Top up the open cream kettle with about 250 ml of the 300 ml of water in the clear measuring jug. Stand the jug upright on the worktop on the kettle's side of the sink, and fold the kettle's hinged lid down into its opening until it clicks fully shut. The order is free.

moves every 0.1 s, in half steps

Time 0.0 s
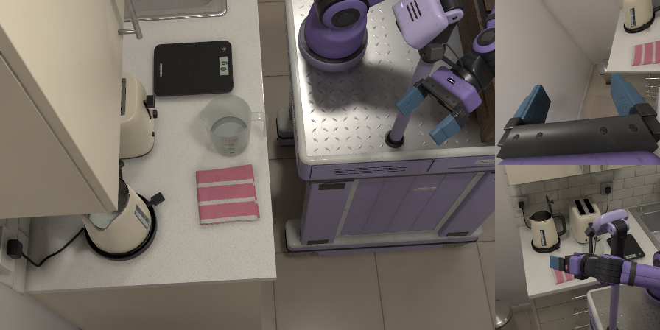C567 R570775393426535443458542580094e646767518

hold
R504492498500500497500
R506482495501500493500
R510464487503500487500
R516444479503500480500
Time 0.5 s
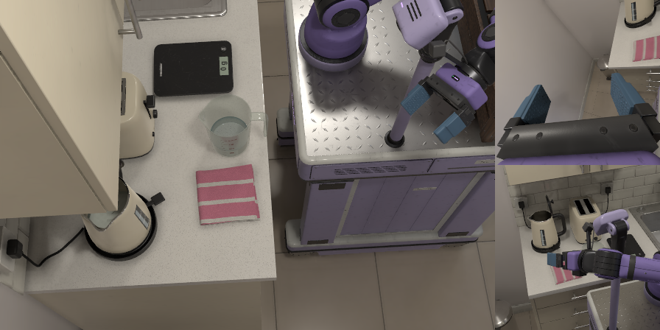C567 R571769391428541443461544581094e643762517

R515426474504498472500
R511416473506494466500e424410484
R500418474506488466500
R487426477504484465500
R475442483503480467500
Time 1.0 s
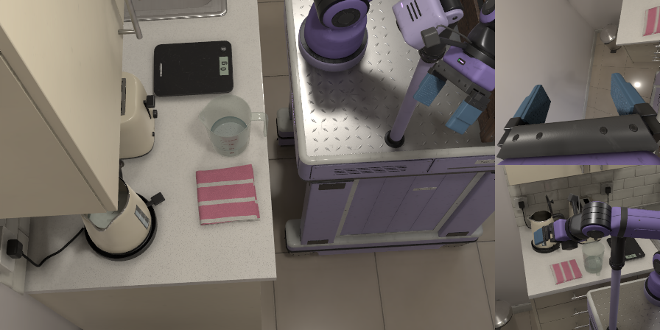C567 R571749384450563440468551580094e621739514

R463456489503478470495
R455472493503476470500
R450486496502478468489e381438509
R448500498503480467500e387450506
R448510498504482468488e393460501
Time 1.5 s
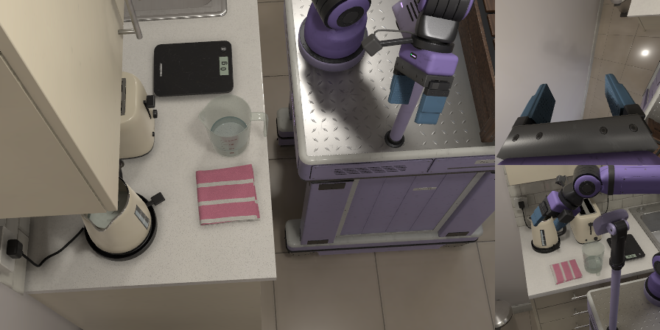C567 R558745383484575435469558575069e589720517

R447522497508486466500e402468490
R450528496511492466489
R454532495514498465500
R458534493516502467490
R459538491518508471500
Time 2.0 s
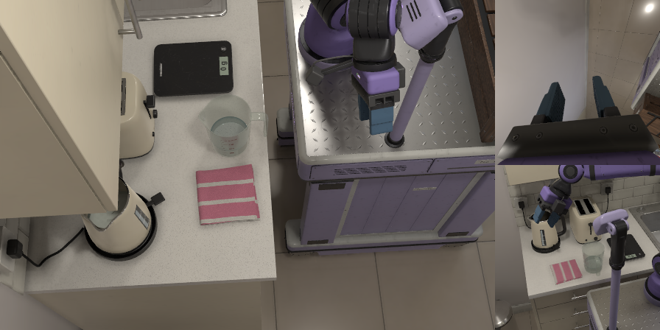C567 R544753381511582445485557581045e566714511

R462542491521514473491
R462546491523518477500
R459548491525520481492
R459552494525524484500
R458554495524528486492
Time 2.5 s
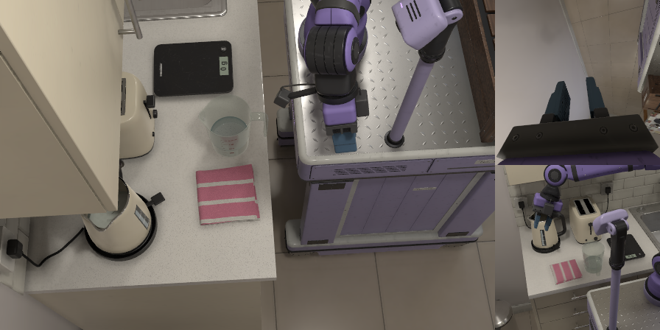C567 R533767379519590460512538592021e547712501

R460556499523528490500
R458558503522530494493
R457560507521532499500
R457562510521532499496
R459562514520532500500
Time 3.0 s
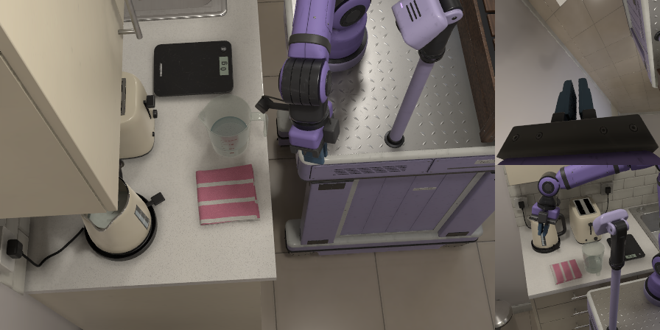C567 R521784380514596475541518590008e533714493

R458564518519532502500
R460566525518534503500
R460568529519534505492
R465566536518532506500
R465570542518534506500
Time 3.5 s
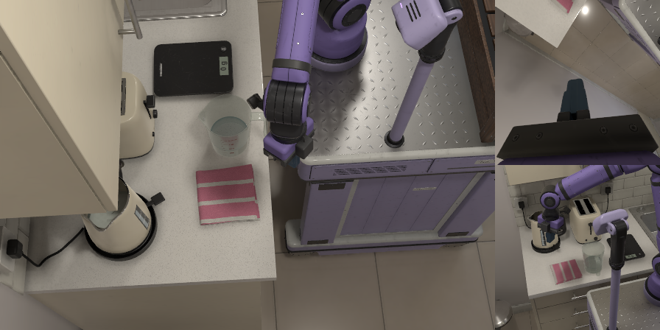C567 R509803388504599489566506575000e527716489

R469570547519534505500
R471570551519534505500
R474572556518532503500
R481574561519532502500
R485574565520534500500
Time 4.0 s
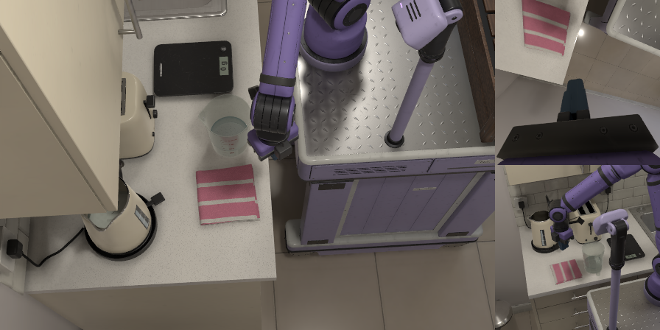C567 R502823403501600506587496550000e522717486

R490574568520532500500
R495576575520532497500
R501576577521532496500
R505570572519530495500
R508560562515526494500
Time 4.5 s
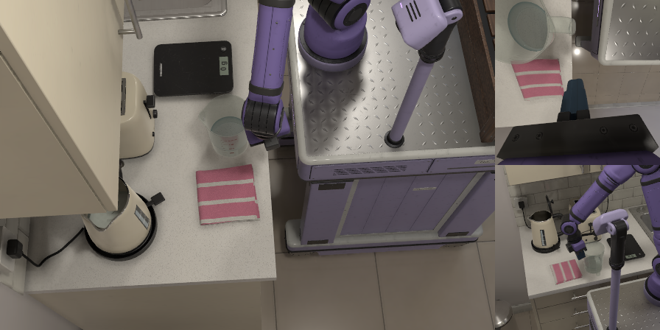C567 R501844422509597522597486521000e515720481

R508546549511520496500
R506530535508514496500
R507514518504508498500
R504504505
R502500501
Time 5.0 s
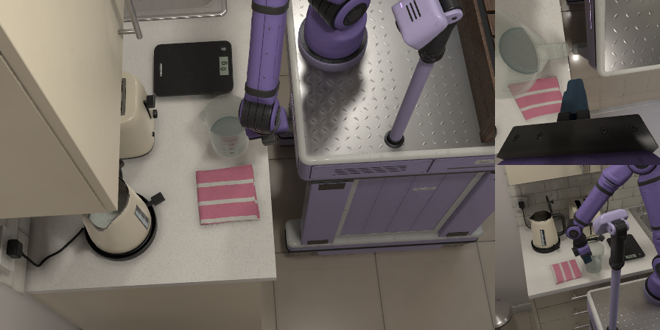C567 R502850428513596526598483511000e512722480

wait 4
R504496501
hold
hold
R502500501
R500508503
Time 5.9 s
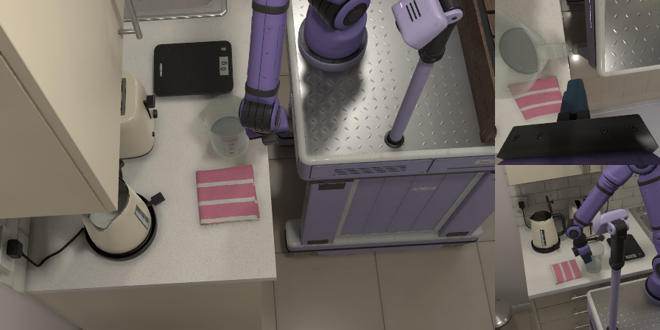C567 R502850428513596526598483511000e512722480

R498518509
R495534516
R490546523
R490546525
R494536528
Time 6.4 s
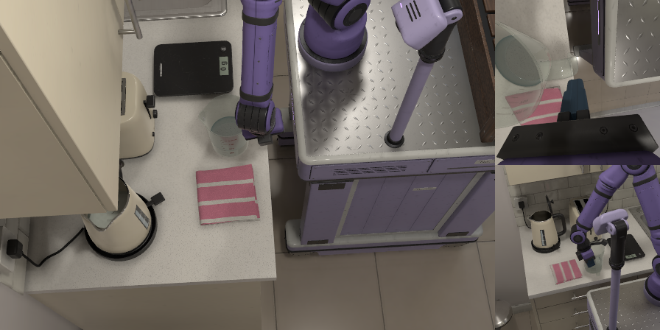C567 R500860434513596526598483511000e506725476

R500520530
R503508532
R502500537
R501498538
R501498541
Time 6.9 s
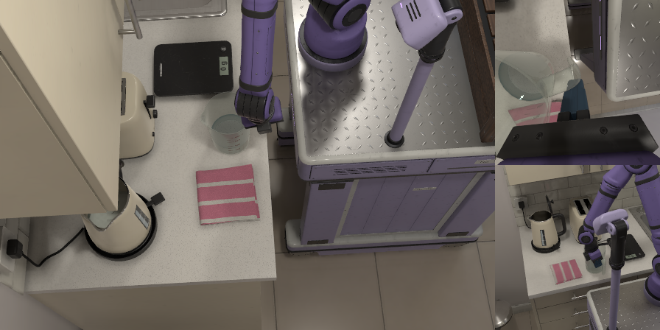C567 R500863443513596526598483511000e506724479

R498498539
R495498539
R493498538
R492498537
R487498536
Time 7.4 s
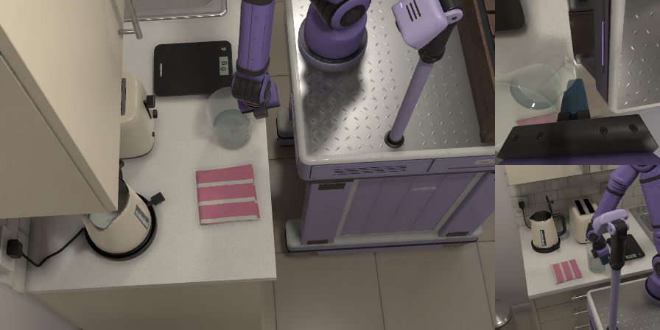C567 R497862453513596526598483511000e507722484

R485500536
R483500535
R483498532
R482494529
R490484520
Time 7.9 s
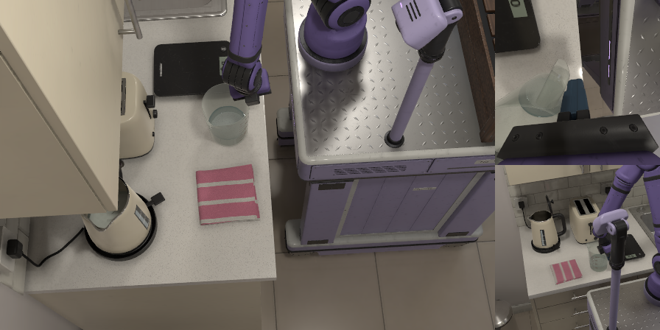C567 R492862462513596526598483511000e508721489

R498474509
R506458499
R508446496
R510452497
R507466498
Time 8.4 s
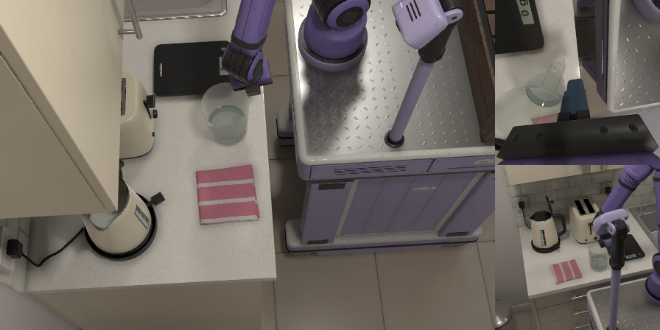C567 R493851462513596526598483511000e520716495

R504482498
R503494500
hold
hold
R503492510504502495500
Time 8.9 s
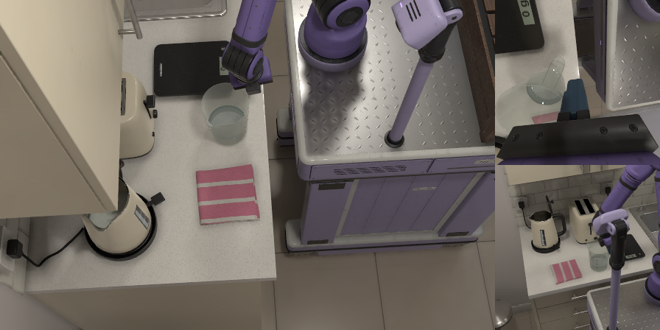C567 R494849462514595526598483511000e522716496

R505484519507504491500
R506478535512510484500
R505476546517518478500
R500480553521526476500
R496488555524534476500
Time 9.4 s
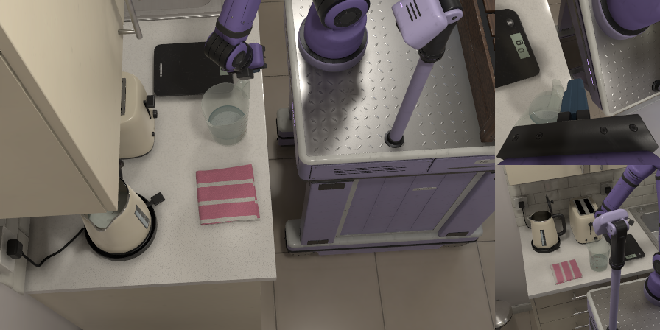C567 R494844473535587535593465491000e520716498

R488502549524540478500
R481512544525544481500
R477520536523546483500
R476524527521548486510
R476528522520548487507
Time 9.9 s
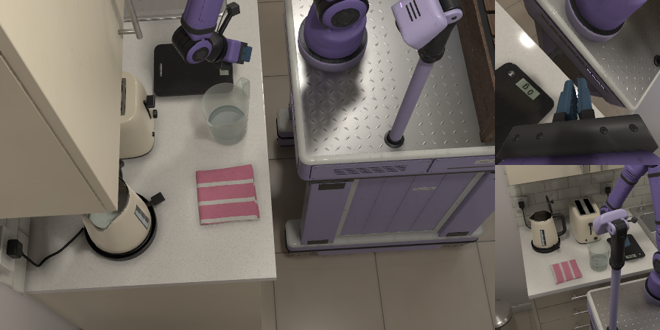C567 R488849483564571530573458446010e500722498

R475528519519548489504
R476528514516548489500
R476528512516550489507
R474528508516550489500
R475526503516550489505
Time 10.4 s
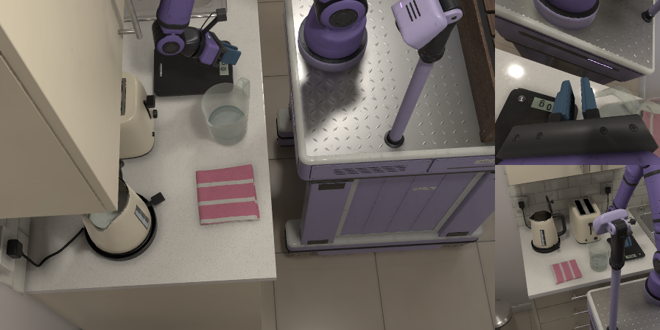C567 R480857487580560506534463414019e482732501

R477524500513550490500
R480522497513550490505
R481520493513550487500
R483518489513550487506
R488518486511550486500
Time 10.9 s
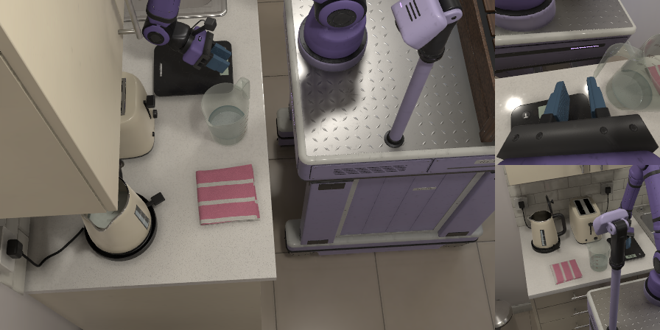C567 R475863485582552477491472404030e471740506

R495518481511548486505
R505518474512546481500
R517516465512542479500
R527512462512530479500
R533510464510520480500
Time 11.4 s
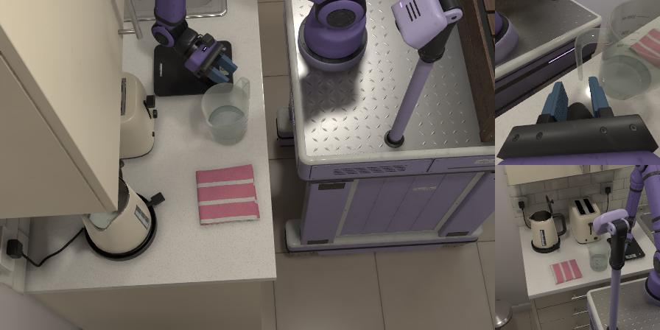C567 R478868477577541450450490414035e465746508

R531508473507512485500
R523504483503504490500
R513500493
R505498496501500498500
R503498500
hold
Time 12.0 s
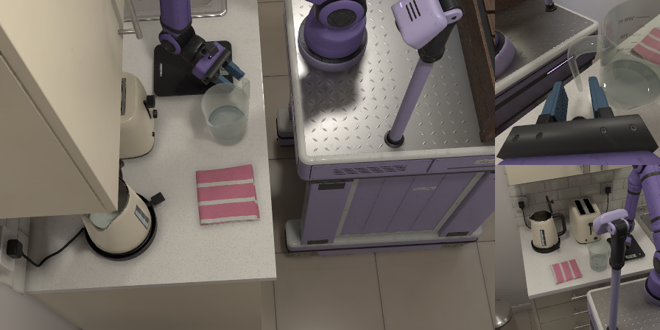C567 R482869473577537449446496416035e462748506

R503500500500500500495
R507502498
R513504493499498502500
R521508486
R526510482500498500500
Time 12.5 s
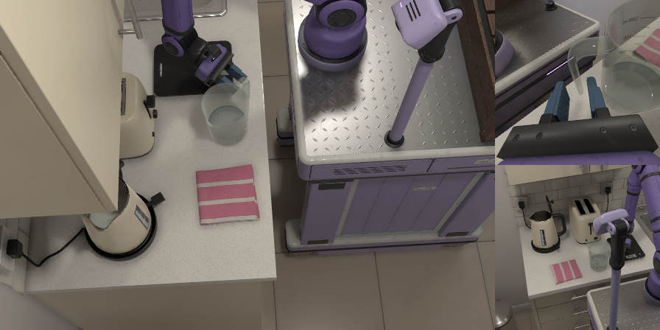C567 R484870472578537449447495415030e462749505

R528510484
R527510485
R519508489
R511504493
R505500496
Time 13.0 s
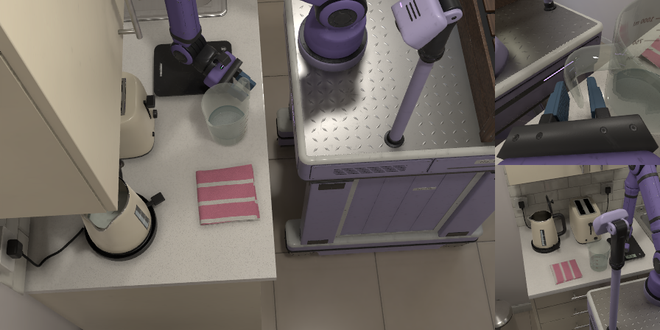C567 R489873468578537450447496415030e460751503

hold
R503498500502500501470
hold
hold
hold
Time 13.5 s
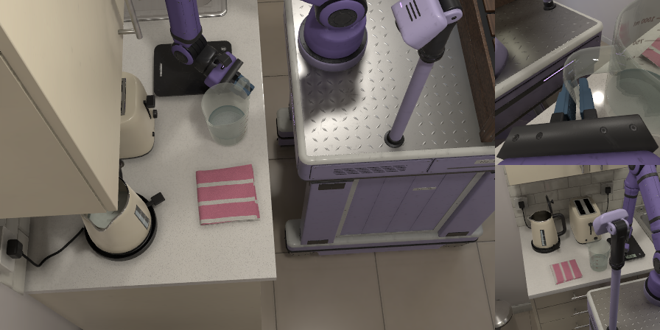C567 R490873468578538450447496415010e460751503

hold
hold
R501492498
R499484494498502499500
R494470478498508499500
R487460462500514500500
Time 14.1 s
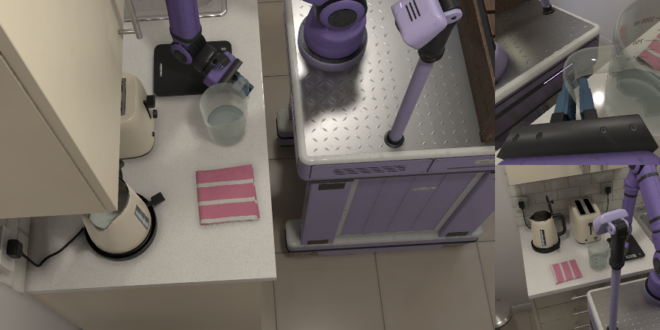C567 R489870466577537448445498417010e462748502

R480452447501518498500
R480454441502520497500
R485464453502518497500
R492476468501512498500
R497488485
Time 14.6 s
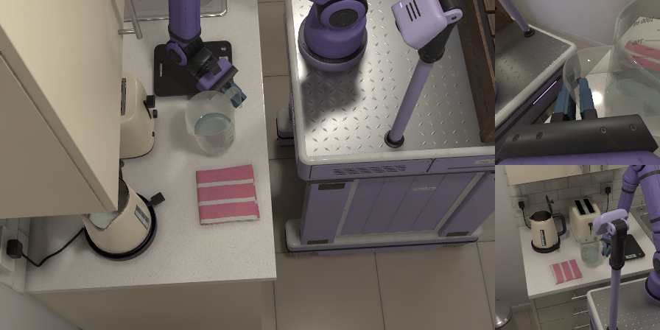C567 R484860453569538439433503426010e471741500

hold
R500496500
R500496500496500502500
hold
hold
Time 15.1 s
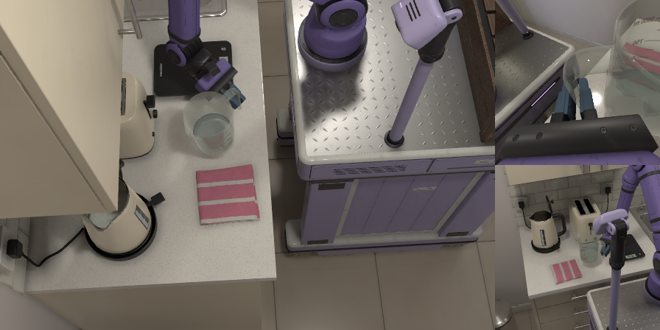C567 R484860453569537438433503426010e471741500

R500490490498504503500
R497480475499508502500
R493466457501514498500
R488456437504520495500
R486444421505524494500
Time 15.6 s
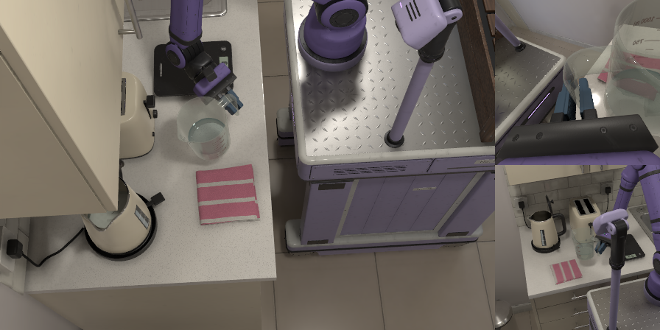C567 R482854444563537432425506434010e476737498

R486438411505526491500
R487434406506528489500
R487432406506528489500
R487434406503528490500
R486434403504528488500
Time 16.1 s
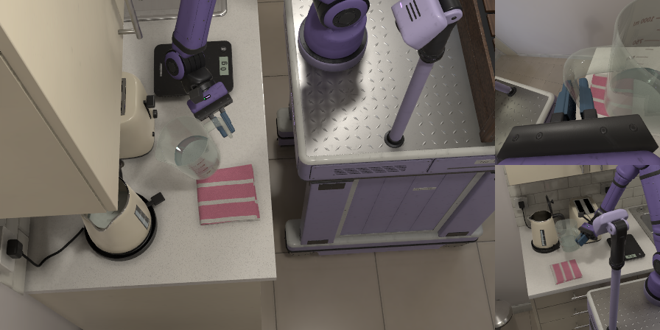C567 R478838419549536421413520455010e490728492

R486436403505530486500
R483436404503530487500
R482438405501532486500
R481440404502532484500
R479444406502532484500
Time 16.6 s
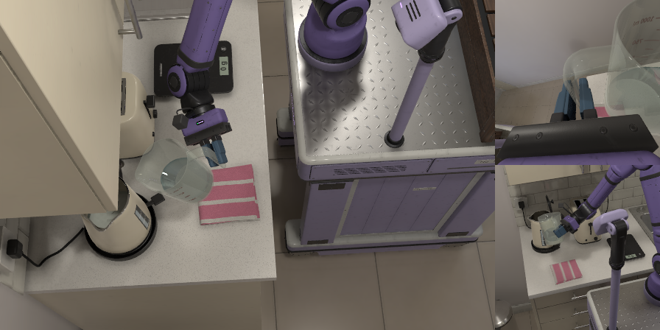C567 R473822392531534411408536482010e500724488

R476448410501534483500
R475452415501534483500
R473458421498534483500
R469464426496534482500
R466472433496534482500
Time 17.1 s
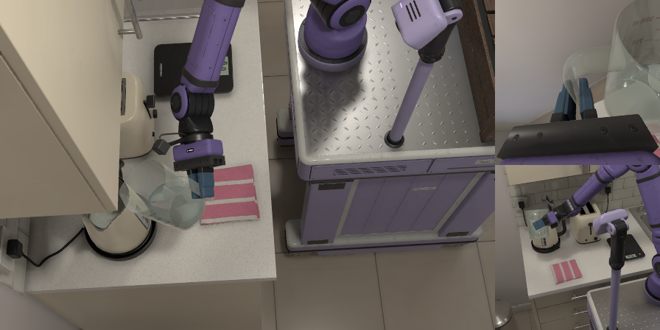C567 R465811369508531405416553510010e501725482

R462480441496534482500
R459486448495534484500
R454494455493534482500
R454500462493532482500
R456504471494530485500
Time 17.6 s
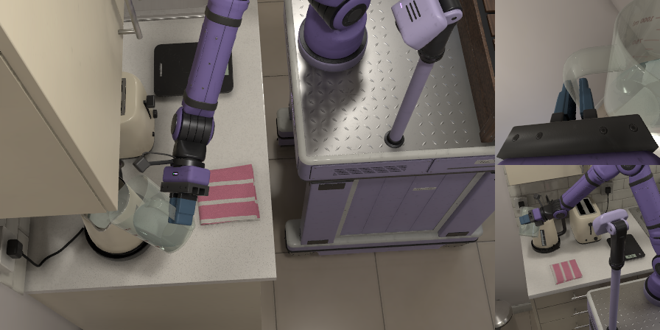C567 R453809355484527405433568530010e499729474

R462508478493526489500
R470506487493520492500
R482504494496512495500
R493500499
hold
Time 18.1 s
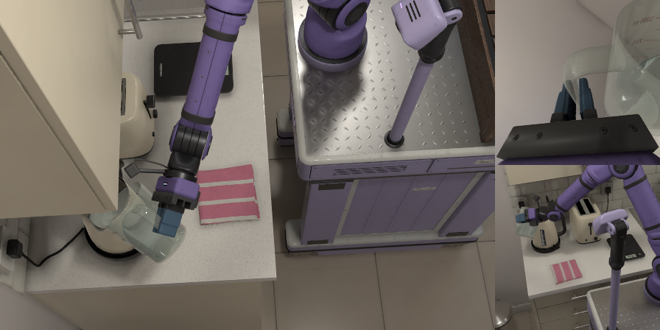C567 R446811352472524407444574536010e497732468

hold
R502496501502500501500
hold
hold
hold
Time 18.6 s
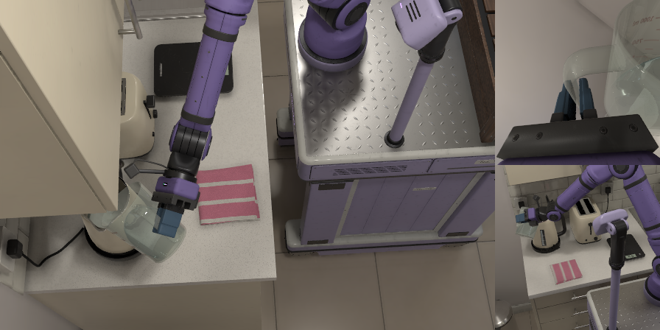C567 R446811352472525407444574537010e497732468

hold
hold
R503496502502500501500
hold
hold
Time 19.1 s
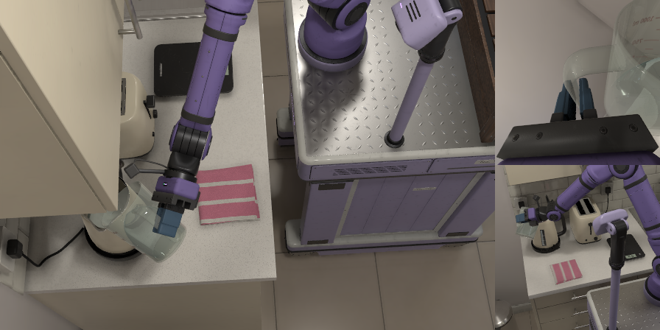C567 R446811352472525407444574537010e498731469

R502496501500500503500
hold
hold
hold
hold
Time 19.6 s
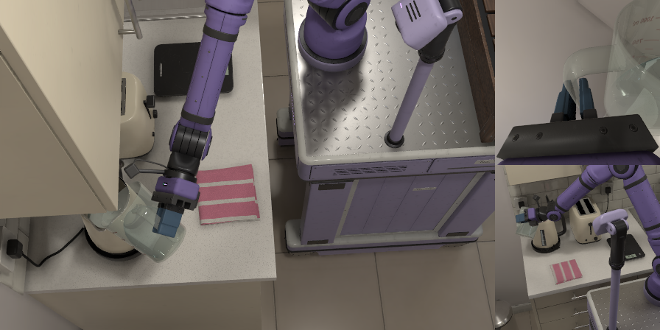C567 R446811352472525407444574537010e498731468

hold
hold
hold
R500492503500500500500
R499486504498500496500
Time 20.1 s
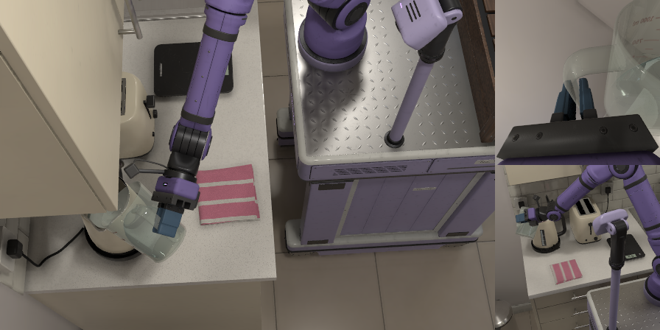C567 R446811352472525407444574537010e498731469

R495480506493500492500
R490476510493500489500e495498514
R487472510490500487500
R487470510488500486500
R486474512491500485500
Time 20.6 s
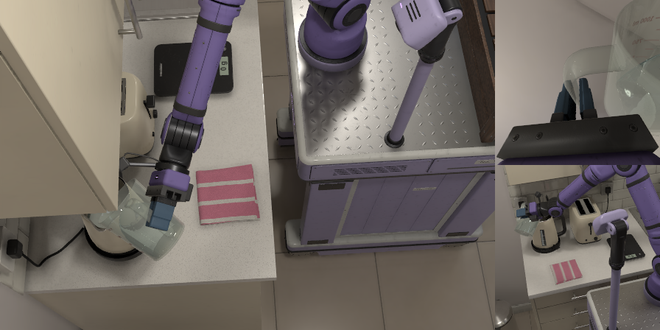C567 R443805353475521406453582531010e495731473

R487474513491500485500
R489476511490500487500
R488478509491500488500
R488480509492500491500
R490480510493500492500
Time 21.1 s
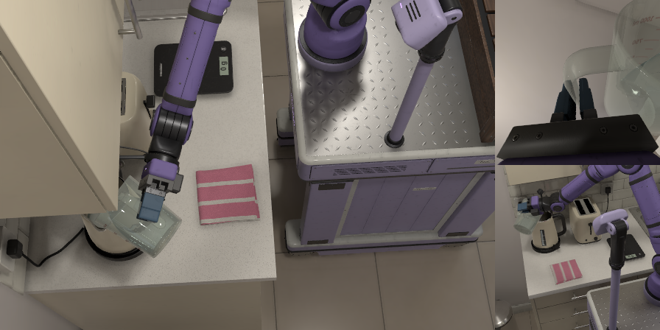C567 R439800356477516404466591523010e492731478

R493484509493500492500
R493486509493500492500
R492488507495500494500
R492488507495500494500
R495490506496500495500
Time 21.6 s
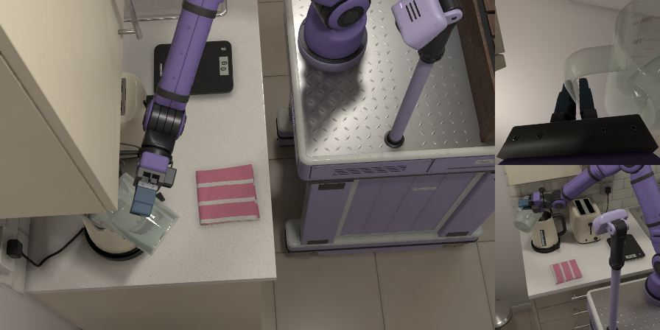C567 R436797358479512403473595518010e490731480

R498490506496500495500
R499492504
R498494503498500499500
R498494503498500499500
R500494503498500499500
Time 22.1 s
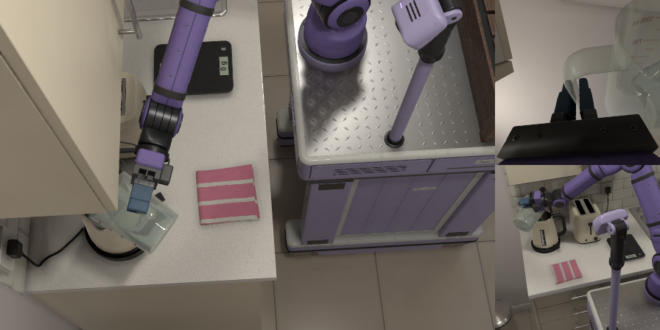C567 R435795359479510403476596515010e489732481

R500494503498500499500
R500496503498500499500
R500496503498500499500
hold
R502496501
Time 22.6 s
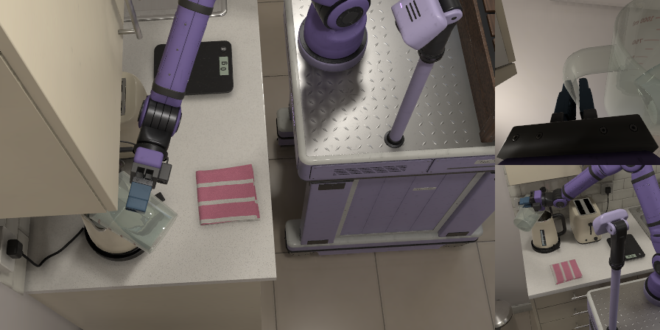C567 R434795359479510403478597514010e488732482

R502496501500500500500
R500496503
R502496501498500499500
R502496501
R502496501
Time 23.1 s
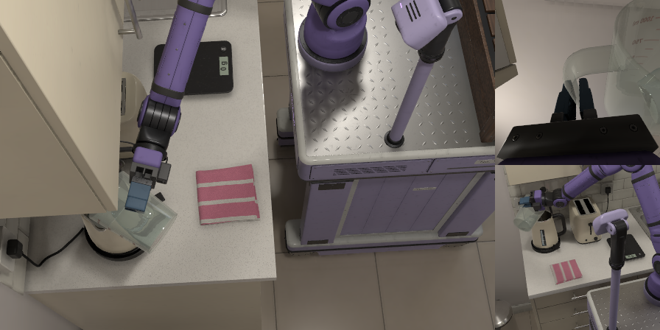C567 R434795359479509403479597514010e488732482

hold
R503494502
R503494502498500499500
R502496501
hold
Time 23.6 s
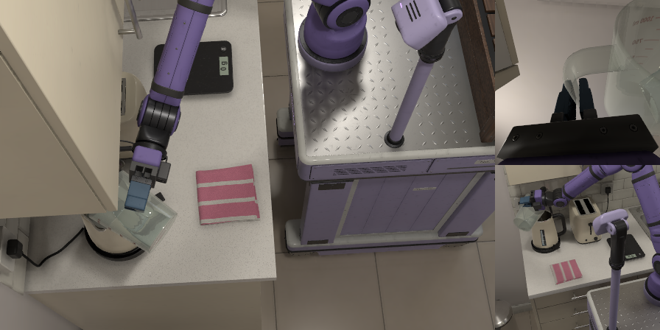C567 R434794359479509403480597513010e488732482

R500496503
hold
hold
hold
R502496501498500499500
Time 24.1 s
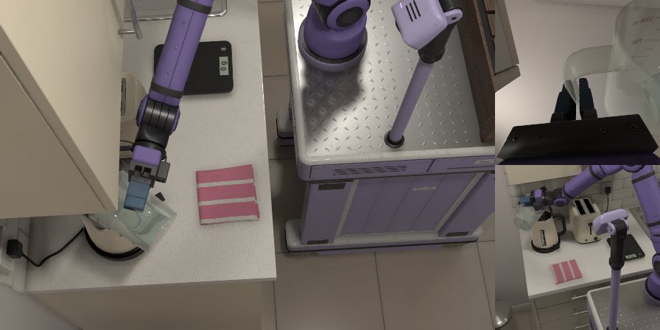C567 R434794360479509403480597513010e488732482

hold
hold
hold
hold
R504498501502500501500
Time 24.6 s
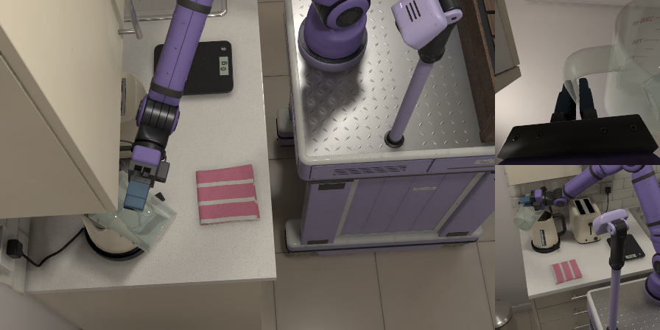C567 R434794360479508402480597512010e488732483

R506500499503500502500
R512506494505500509500
R521514489509500515500
R531522483514500521500
R532530482519502527500
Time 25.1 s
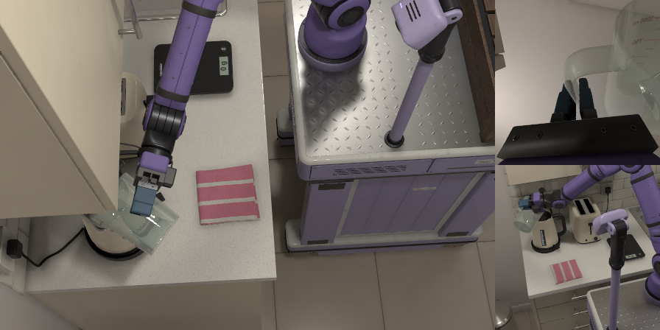C567 R437798357478513403470593520010e490731479

R535536481520500530500
R535540481520500530500
R528538484519500527500
R523534487517500523500
R516524492511500516500
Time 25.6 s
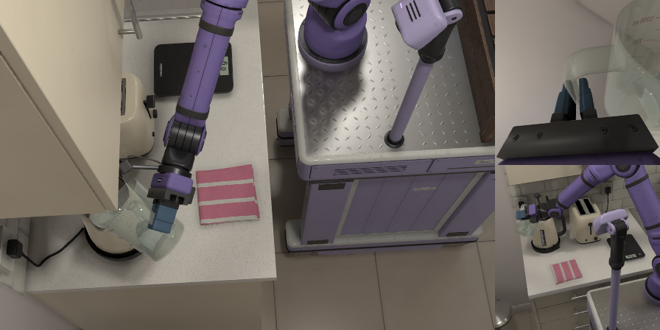C567 R444809352473524407447577535010e497731470

R512514497507500511500
R506504499
R504498501500500503500
hold
hold
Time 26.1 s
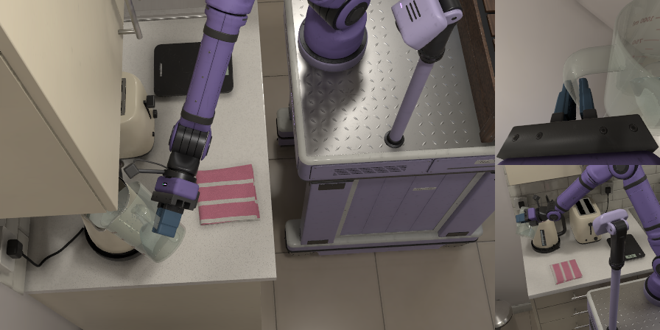C567 R446811352472525407444574537010e498731468

hold
hold
hold
hold
hold
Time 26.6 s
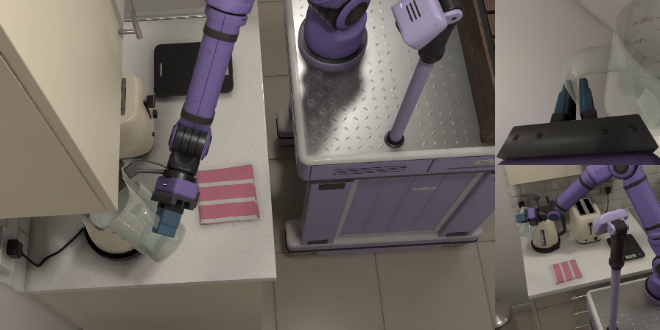C567 R446811352472525407444574537010e498731468

R507496501502498504500
R514496501504494505500
R523498503505486509500
R531502506507480513500
R540506513508476519500
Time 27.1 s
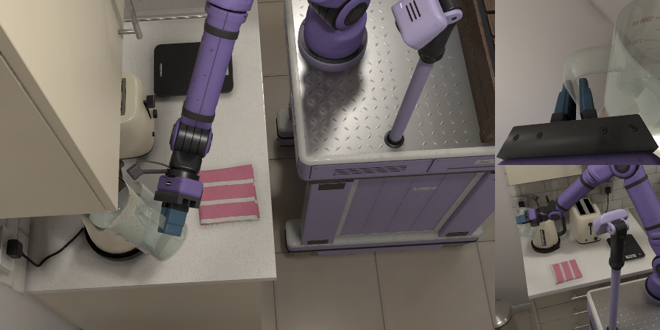C567 R450811352479527406436569534010e498731470

R546510525508472522500
R547516541508470522500
R545522553508470522500
R541526567506470522500
R537532579504470524500
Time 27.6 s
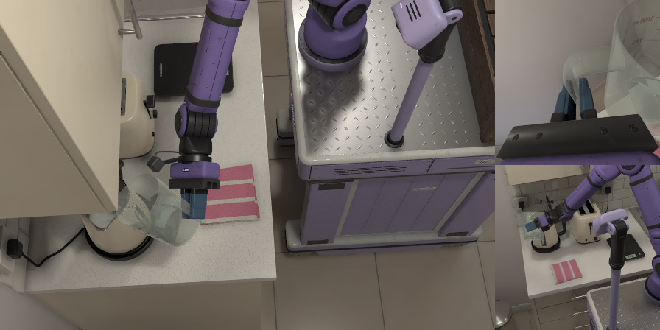C567 R462817364499532405416552519010e499728476

R534538590503470522500
R533540594503472522500
R529542596503474520500
R525542598501476518500
R521544600500476520500
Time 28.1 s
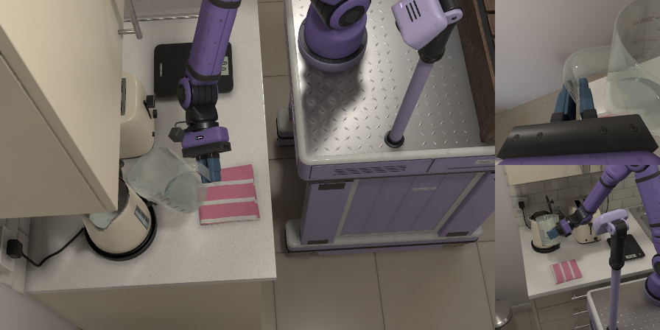C567 R470828389516535408406534497010e498726484

R521544600498476519500
R520546599498478516500
R517548599498480516500
R516548601498480516500
R514550599498478516500
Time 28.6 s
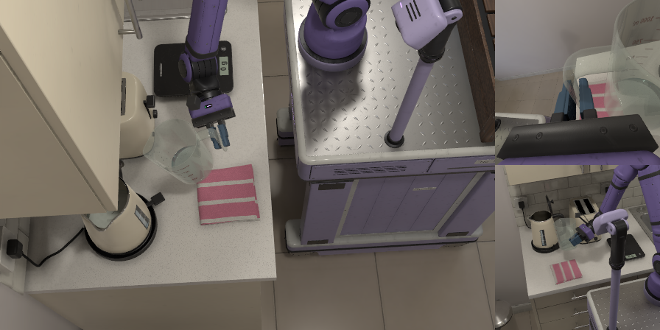C567 R474841416529537411405519477010e491728490

R513552598496478515500
R512552595495478514500
R511556594493478515500
R509560593495478516500
R508562587495476514500e435546518
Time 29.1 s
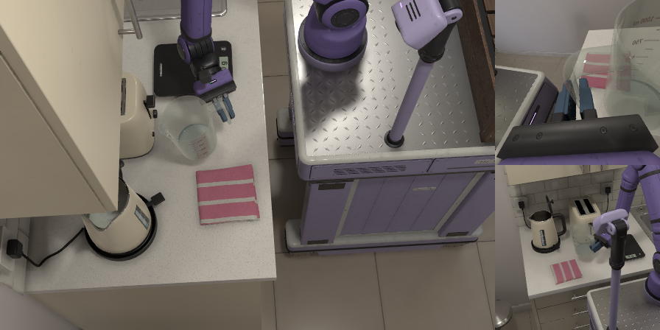C567 R477856442541537417410505457010e477736497

R507564576495474514500
R503560558494476511500
R504552541495482509500
R503538522498490506500
R501524508499494504500
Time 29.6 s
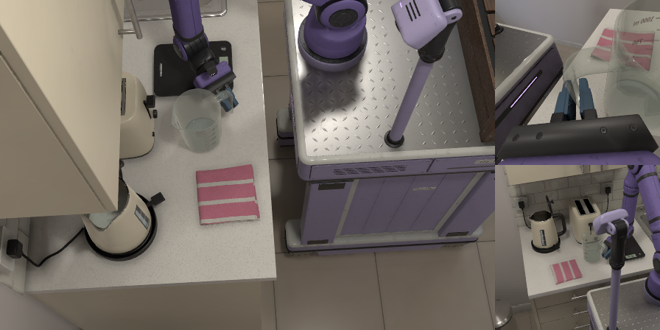C567 R478871456553537424419497442010e462749500

R500512503
R502506501
hold
R501500498
hold
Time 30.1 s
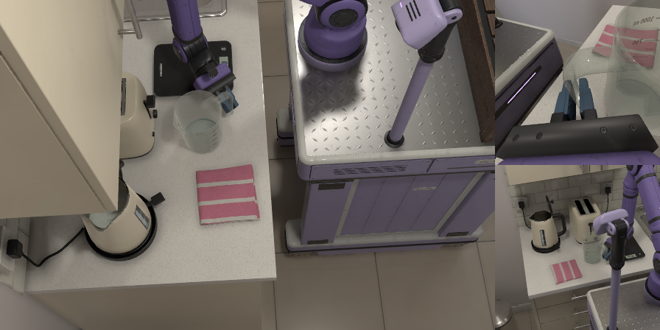C567 R478873456554538425420496441010e461751500

hold
R503498500
hold
hold
hold
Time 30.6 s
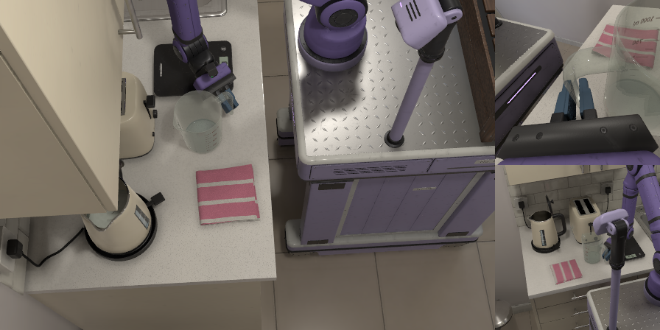C567 R478873456554538425420496441010e461750500

R500498500500500500524
hold
hold
hold
hold
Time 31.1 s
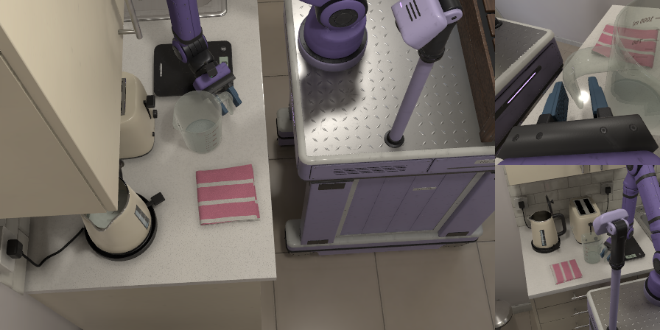C567 R478873456554538425420496441034e461750500

hold
hold
R499496504
R493494512
R482486527
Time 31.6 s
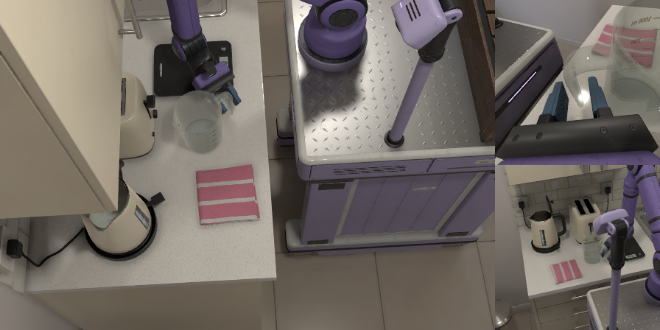C567 R477872457554538425420496441034e461750501

R475476539
R477466543
R483460542
R490462533
R497470520
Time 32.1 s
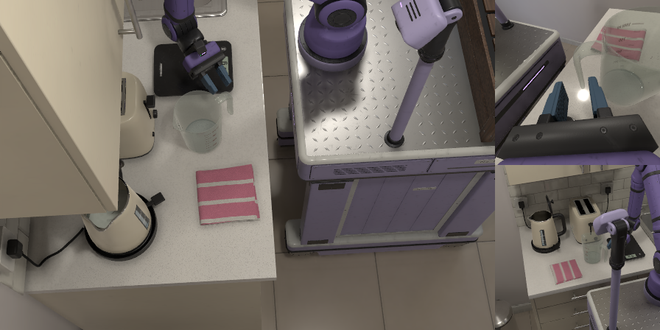C567 R472865467554538425420496441034e467743507

R501482508
hold
hold
hold
hold
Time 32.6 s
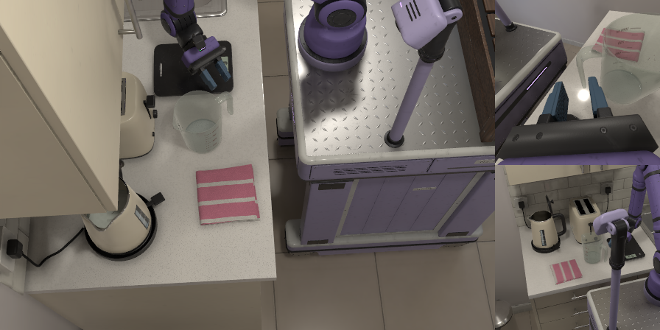C567 R472862469554538425420496441034e469742507

hold
R502500497
hold
hold
hold
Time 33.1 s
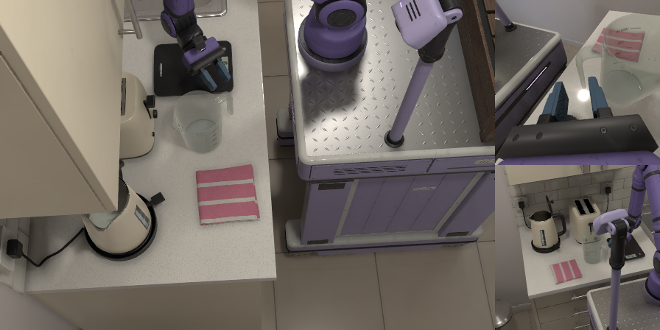C567 R472862469554538425420496441034e469742507

R500486497499504502500
R495472496496508505500
R487454490497514510500
R479436481496520515496
R469422468495526516500
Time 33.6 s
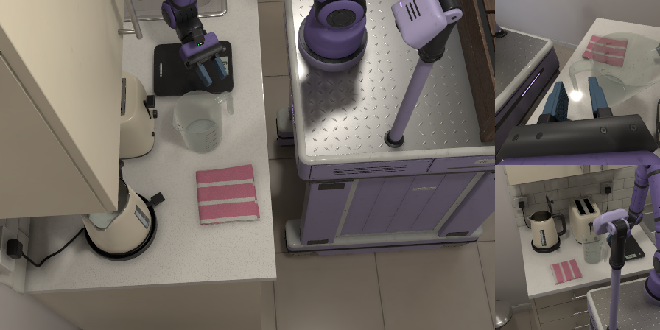C567 R469855467545539420416490447034e479734508

R457418457495528519492
R446424446497530520500
R441430436497530520493
R435438430500528520500
R433446426501526518494
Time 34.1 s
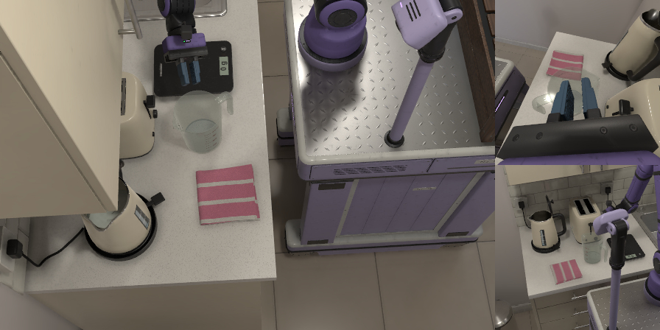C567 R453833451513543411408471473016e499722506

R432452422502526517500
R432456422504526518497
R430460421504528518500
R428466419507528518495
R430470418507528518500
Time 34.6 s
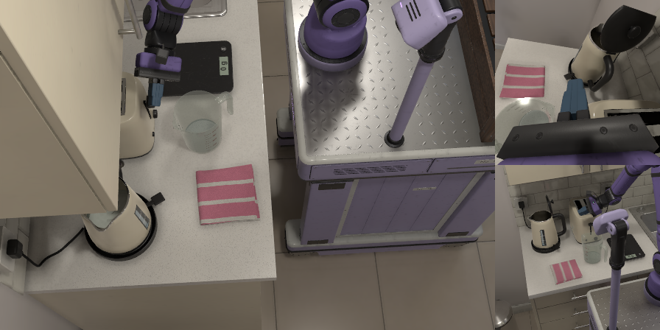C567 R436823432487545412409459492000e505721499

R431472419508528519500
R430476421511530519500
R433480426512530517500
R445486437513528515500
R457492451512526514500
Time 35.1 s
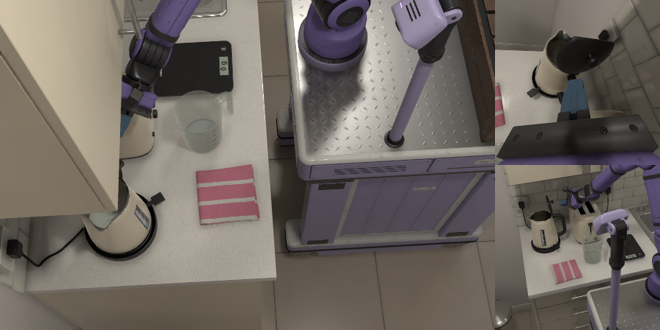C567 R415816410455549425418443511000e503723490

R472494468508518509500
R483496482506512505500
R493498492
hold
hold
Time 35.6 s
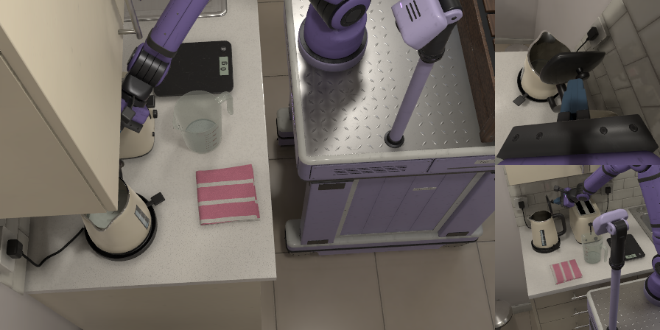C567 R411816405446550432422439516000e503724485

hold
hold
hold
R503498502
hold
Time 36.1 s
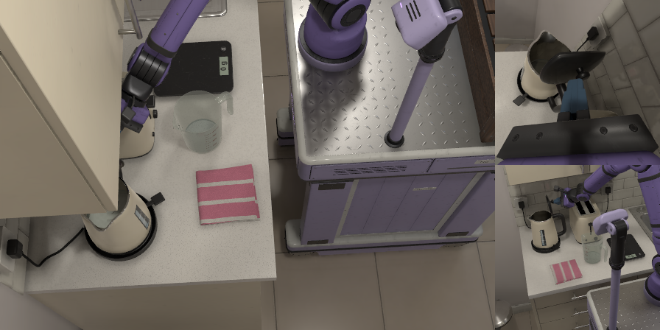C567 R411816405446550432422439516000e503724485

hold
R502498501
hold
hold
R502500494
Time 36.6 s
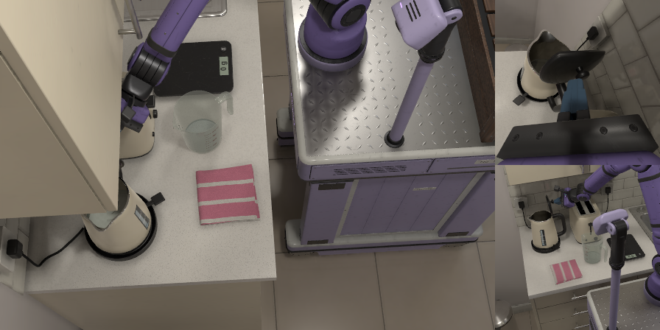C567 R411816405446550432422439516000e503724485

R503502487
R503504480
R504504472
R504502468503500500500
R507502465504500498500
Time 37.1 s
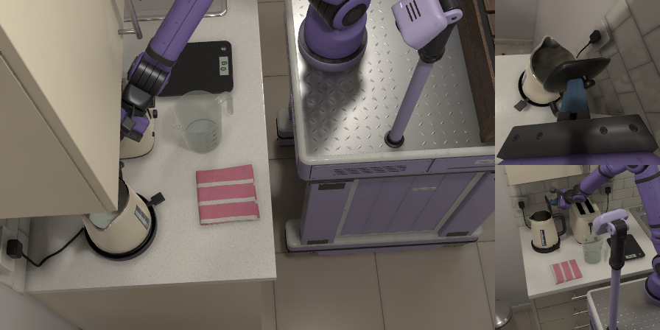C567 R411817399446551433422439516000e502725481

R507508458505500496500
R509512449506500495500
R514516440506500495500
R513518437508500493500
R515524438508500493500
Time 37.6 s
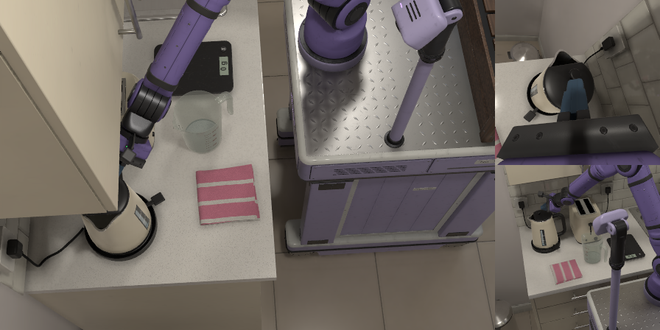C567 R413821384449558436419442512000e499729473

R514530445508500493500
R512534459506500495500
R508536473506500495500
R505528486
R504518495503500500500
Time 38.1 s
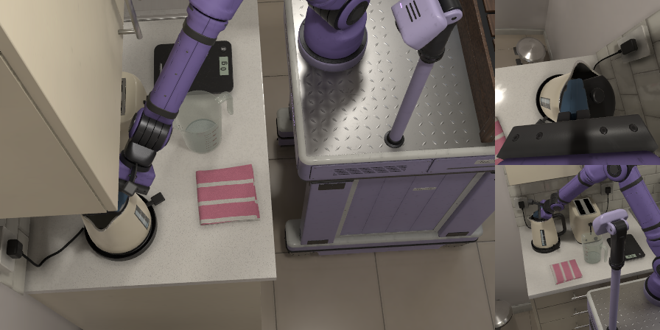C567 R415831374452564440416446509000e496734464

R504510498
R504510498
hold
hold
hold
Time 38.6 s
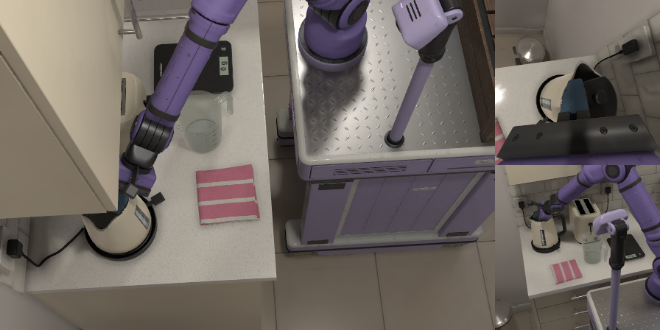C567 R415831374452564440417445509000e496735463

R507500508
R514490511501500496510
R529474518502502494500
R550462526505502494526
R570452531506504492500
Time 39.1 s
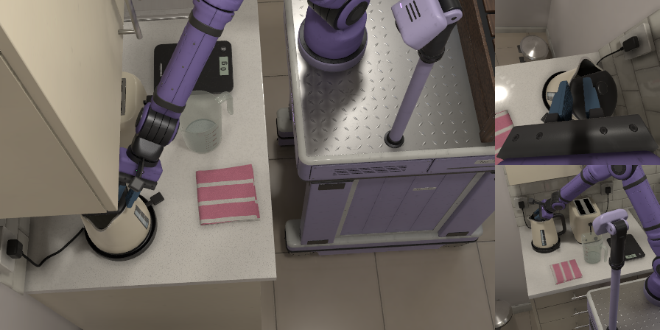C567 R421826377453566442415448508031e499730469

R580456537507506488537
R593466534508508483500
R598478530510508480534
R591486523512508481500
R577492519511508483506
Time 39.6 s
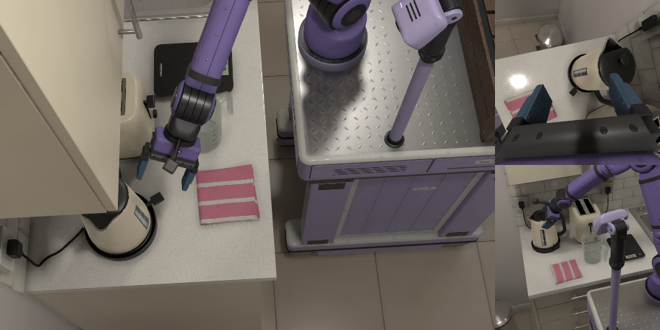C567 R442819385459576449410459511089e510721483

R557496511508506486500
R537498508506504489500
R518498503
R507498501
hold
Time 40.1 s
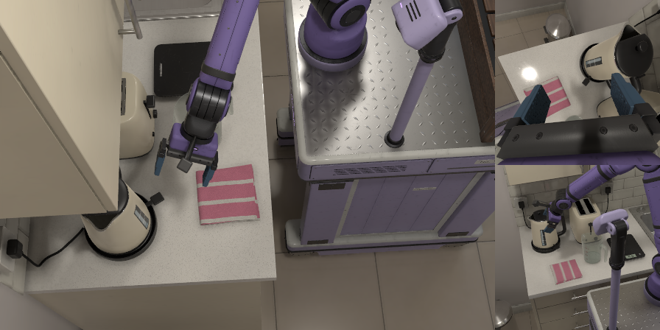C567 R453818387464582455407466513094e512720486

hold
hold
hold
hold
hold
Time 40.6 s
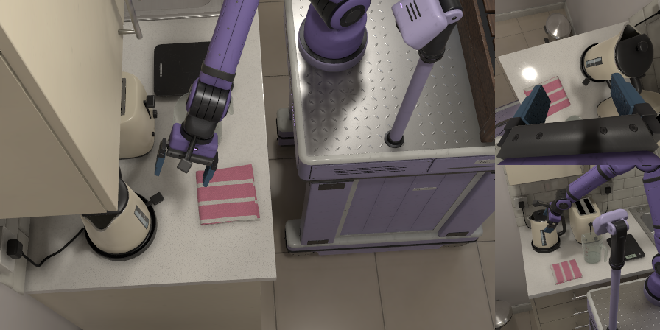C567 R453818387465582455407467513094e512720486

hold
hold
hold
hold
hold
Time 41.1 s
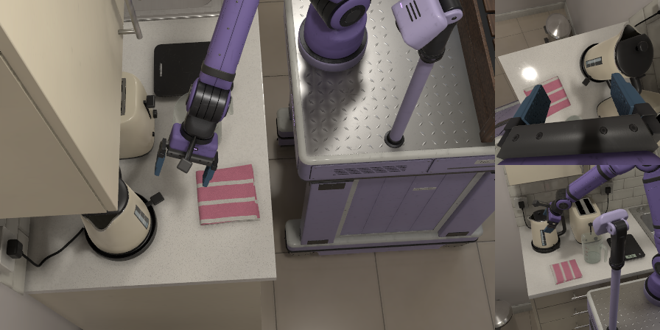C567 R453818387465582455407466513094e512720486

hold
hold
hold
hold
hold
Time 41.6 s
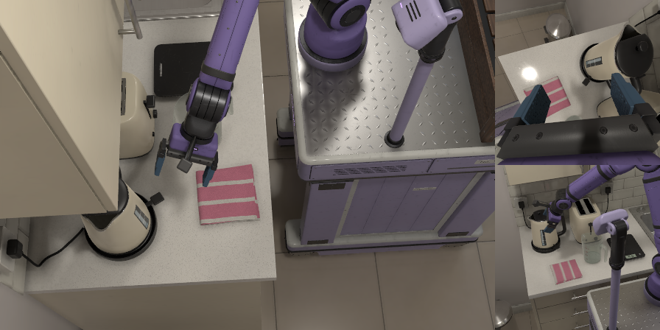C567 R453818387465582455407467513094e512720486

done
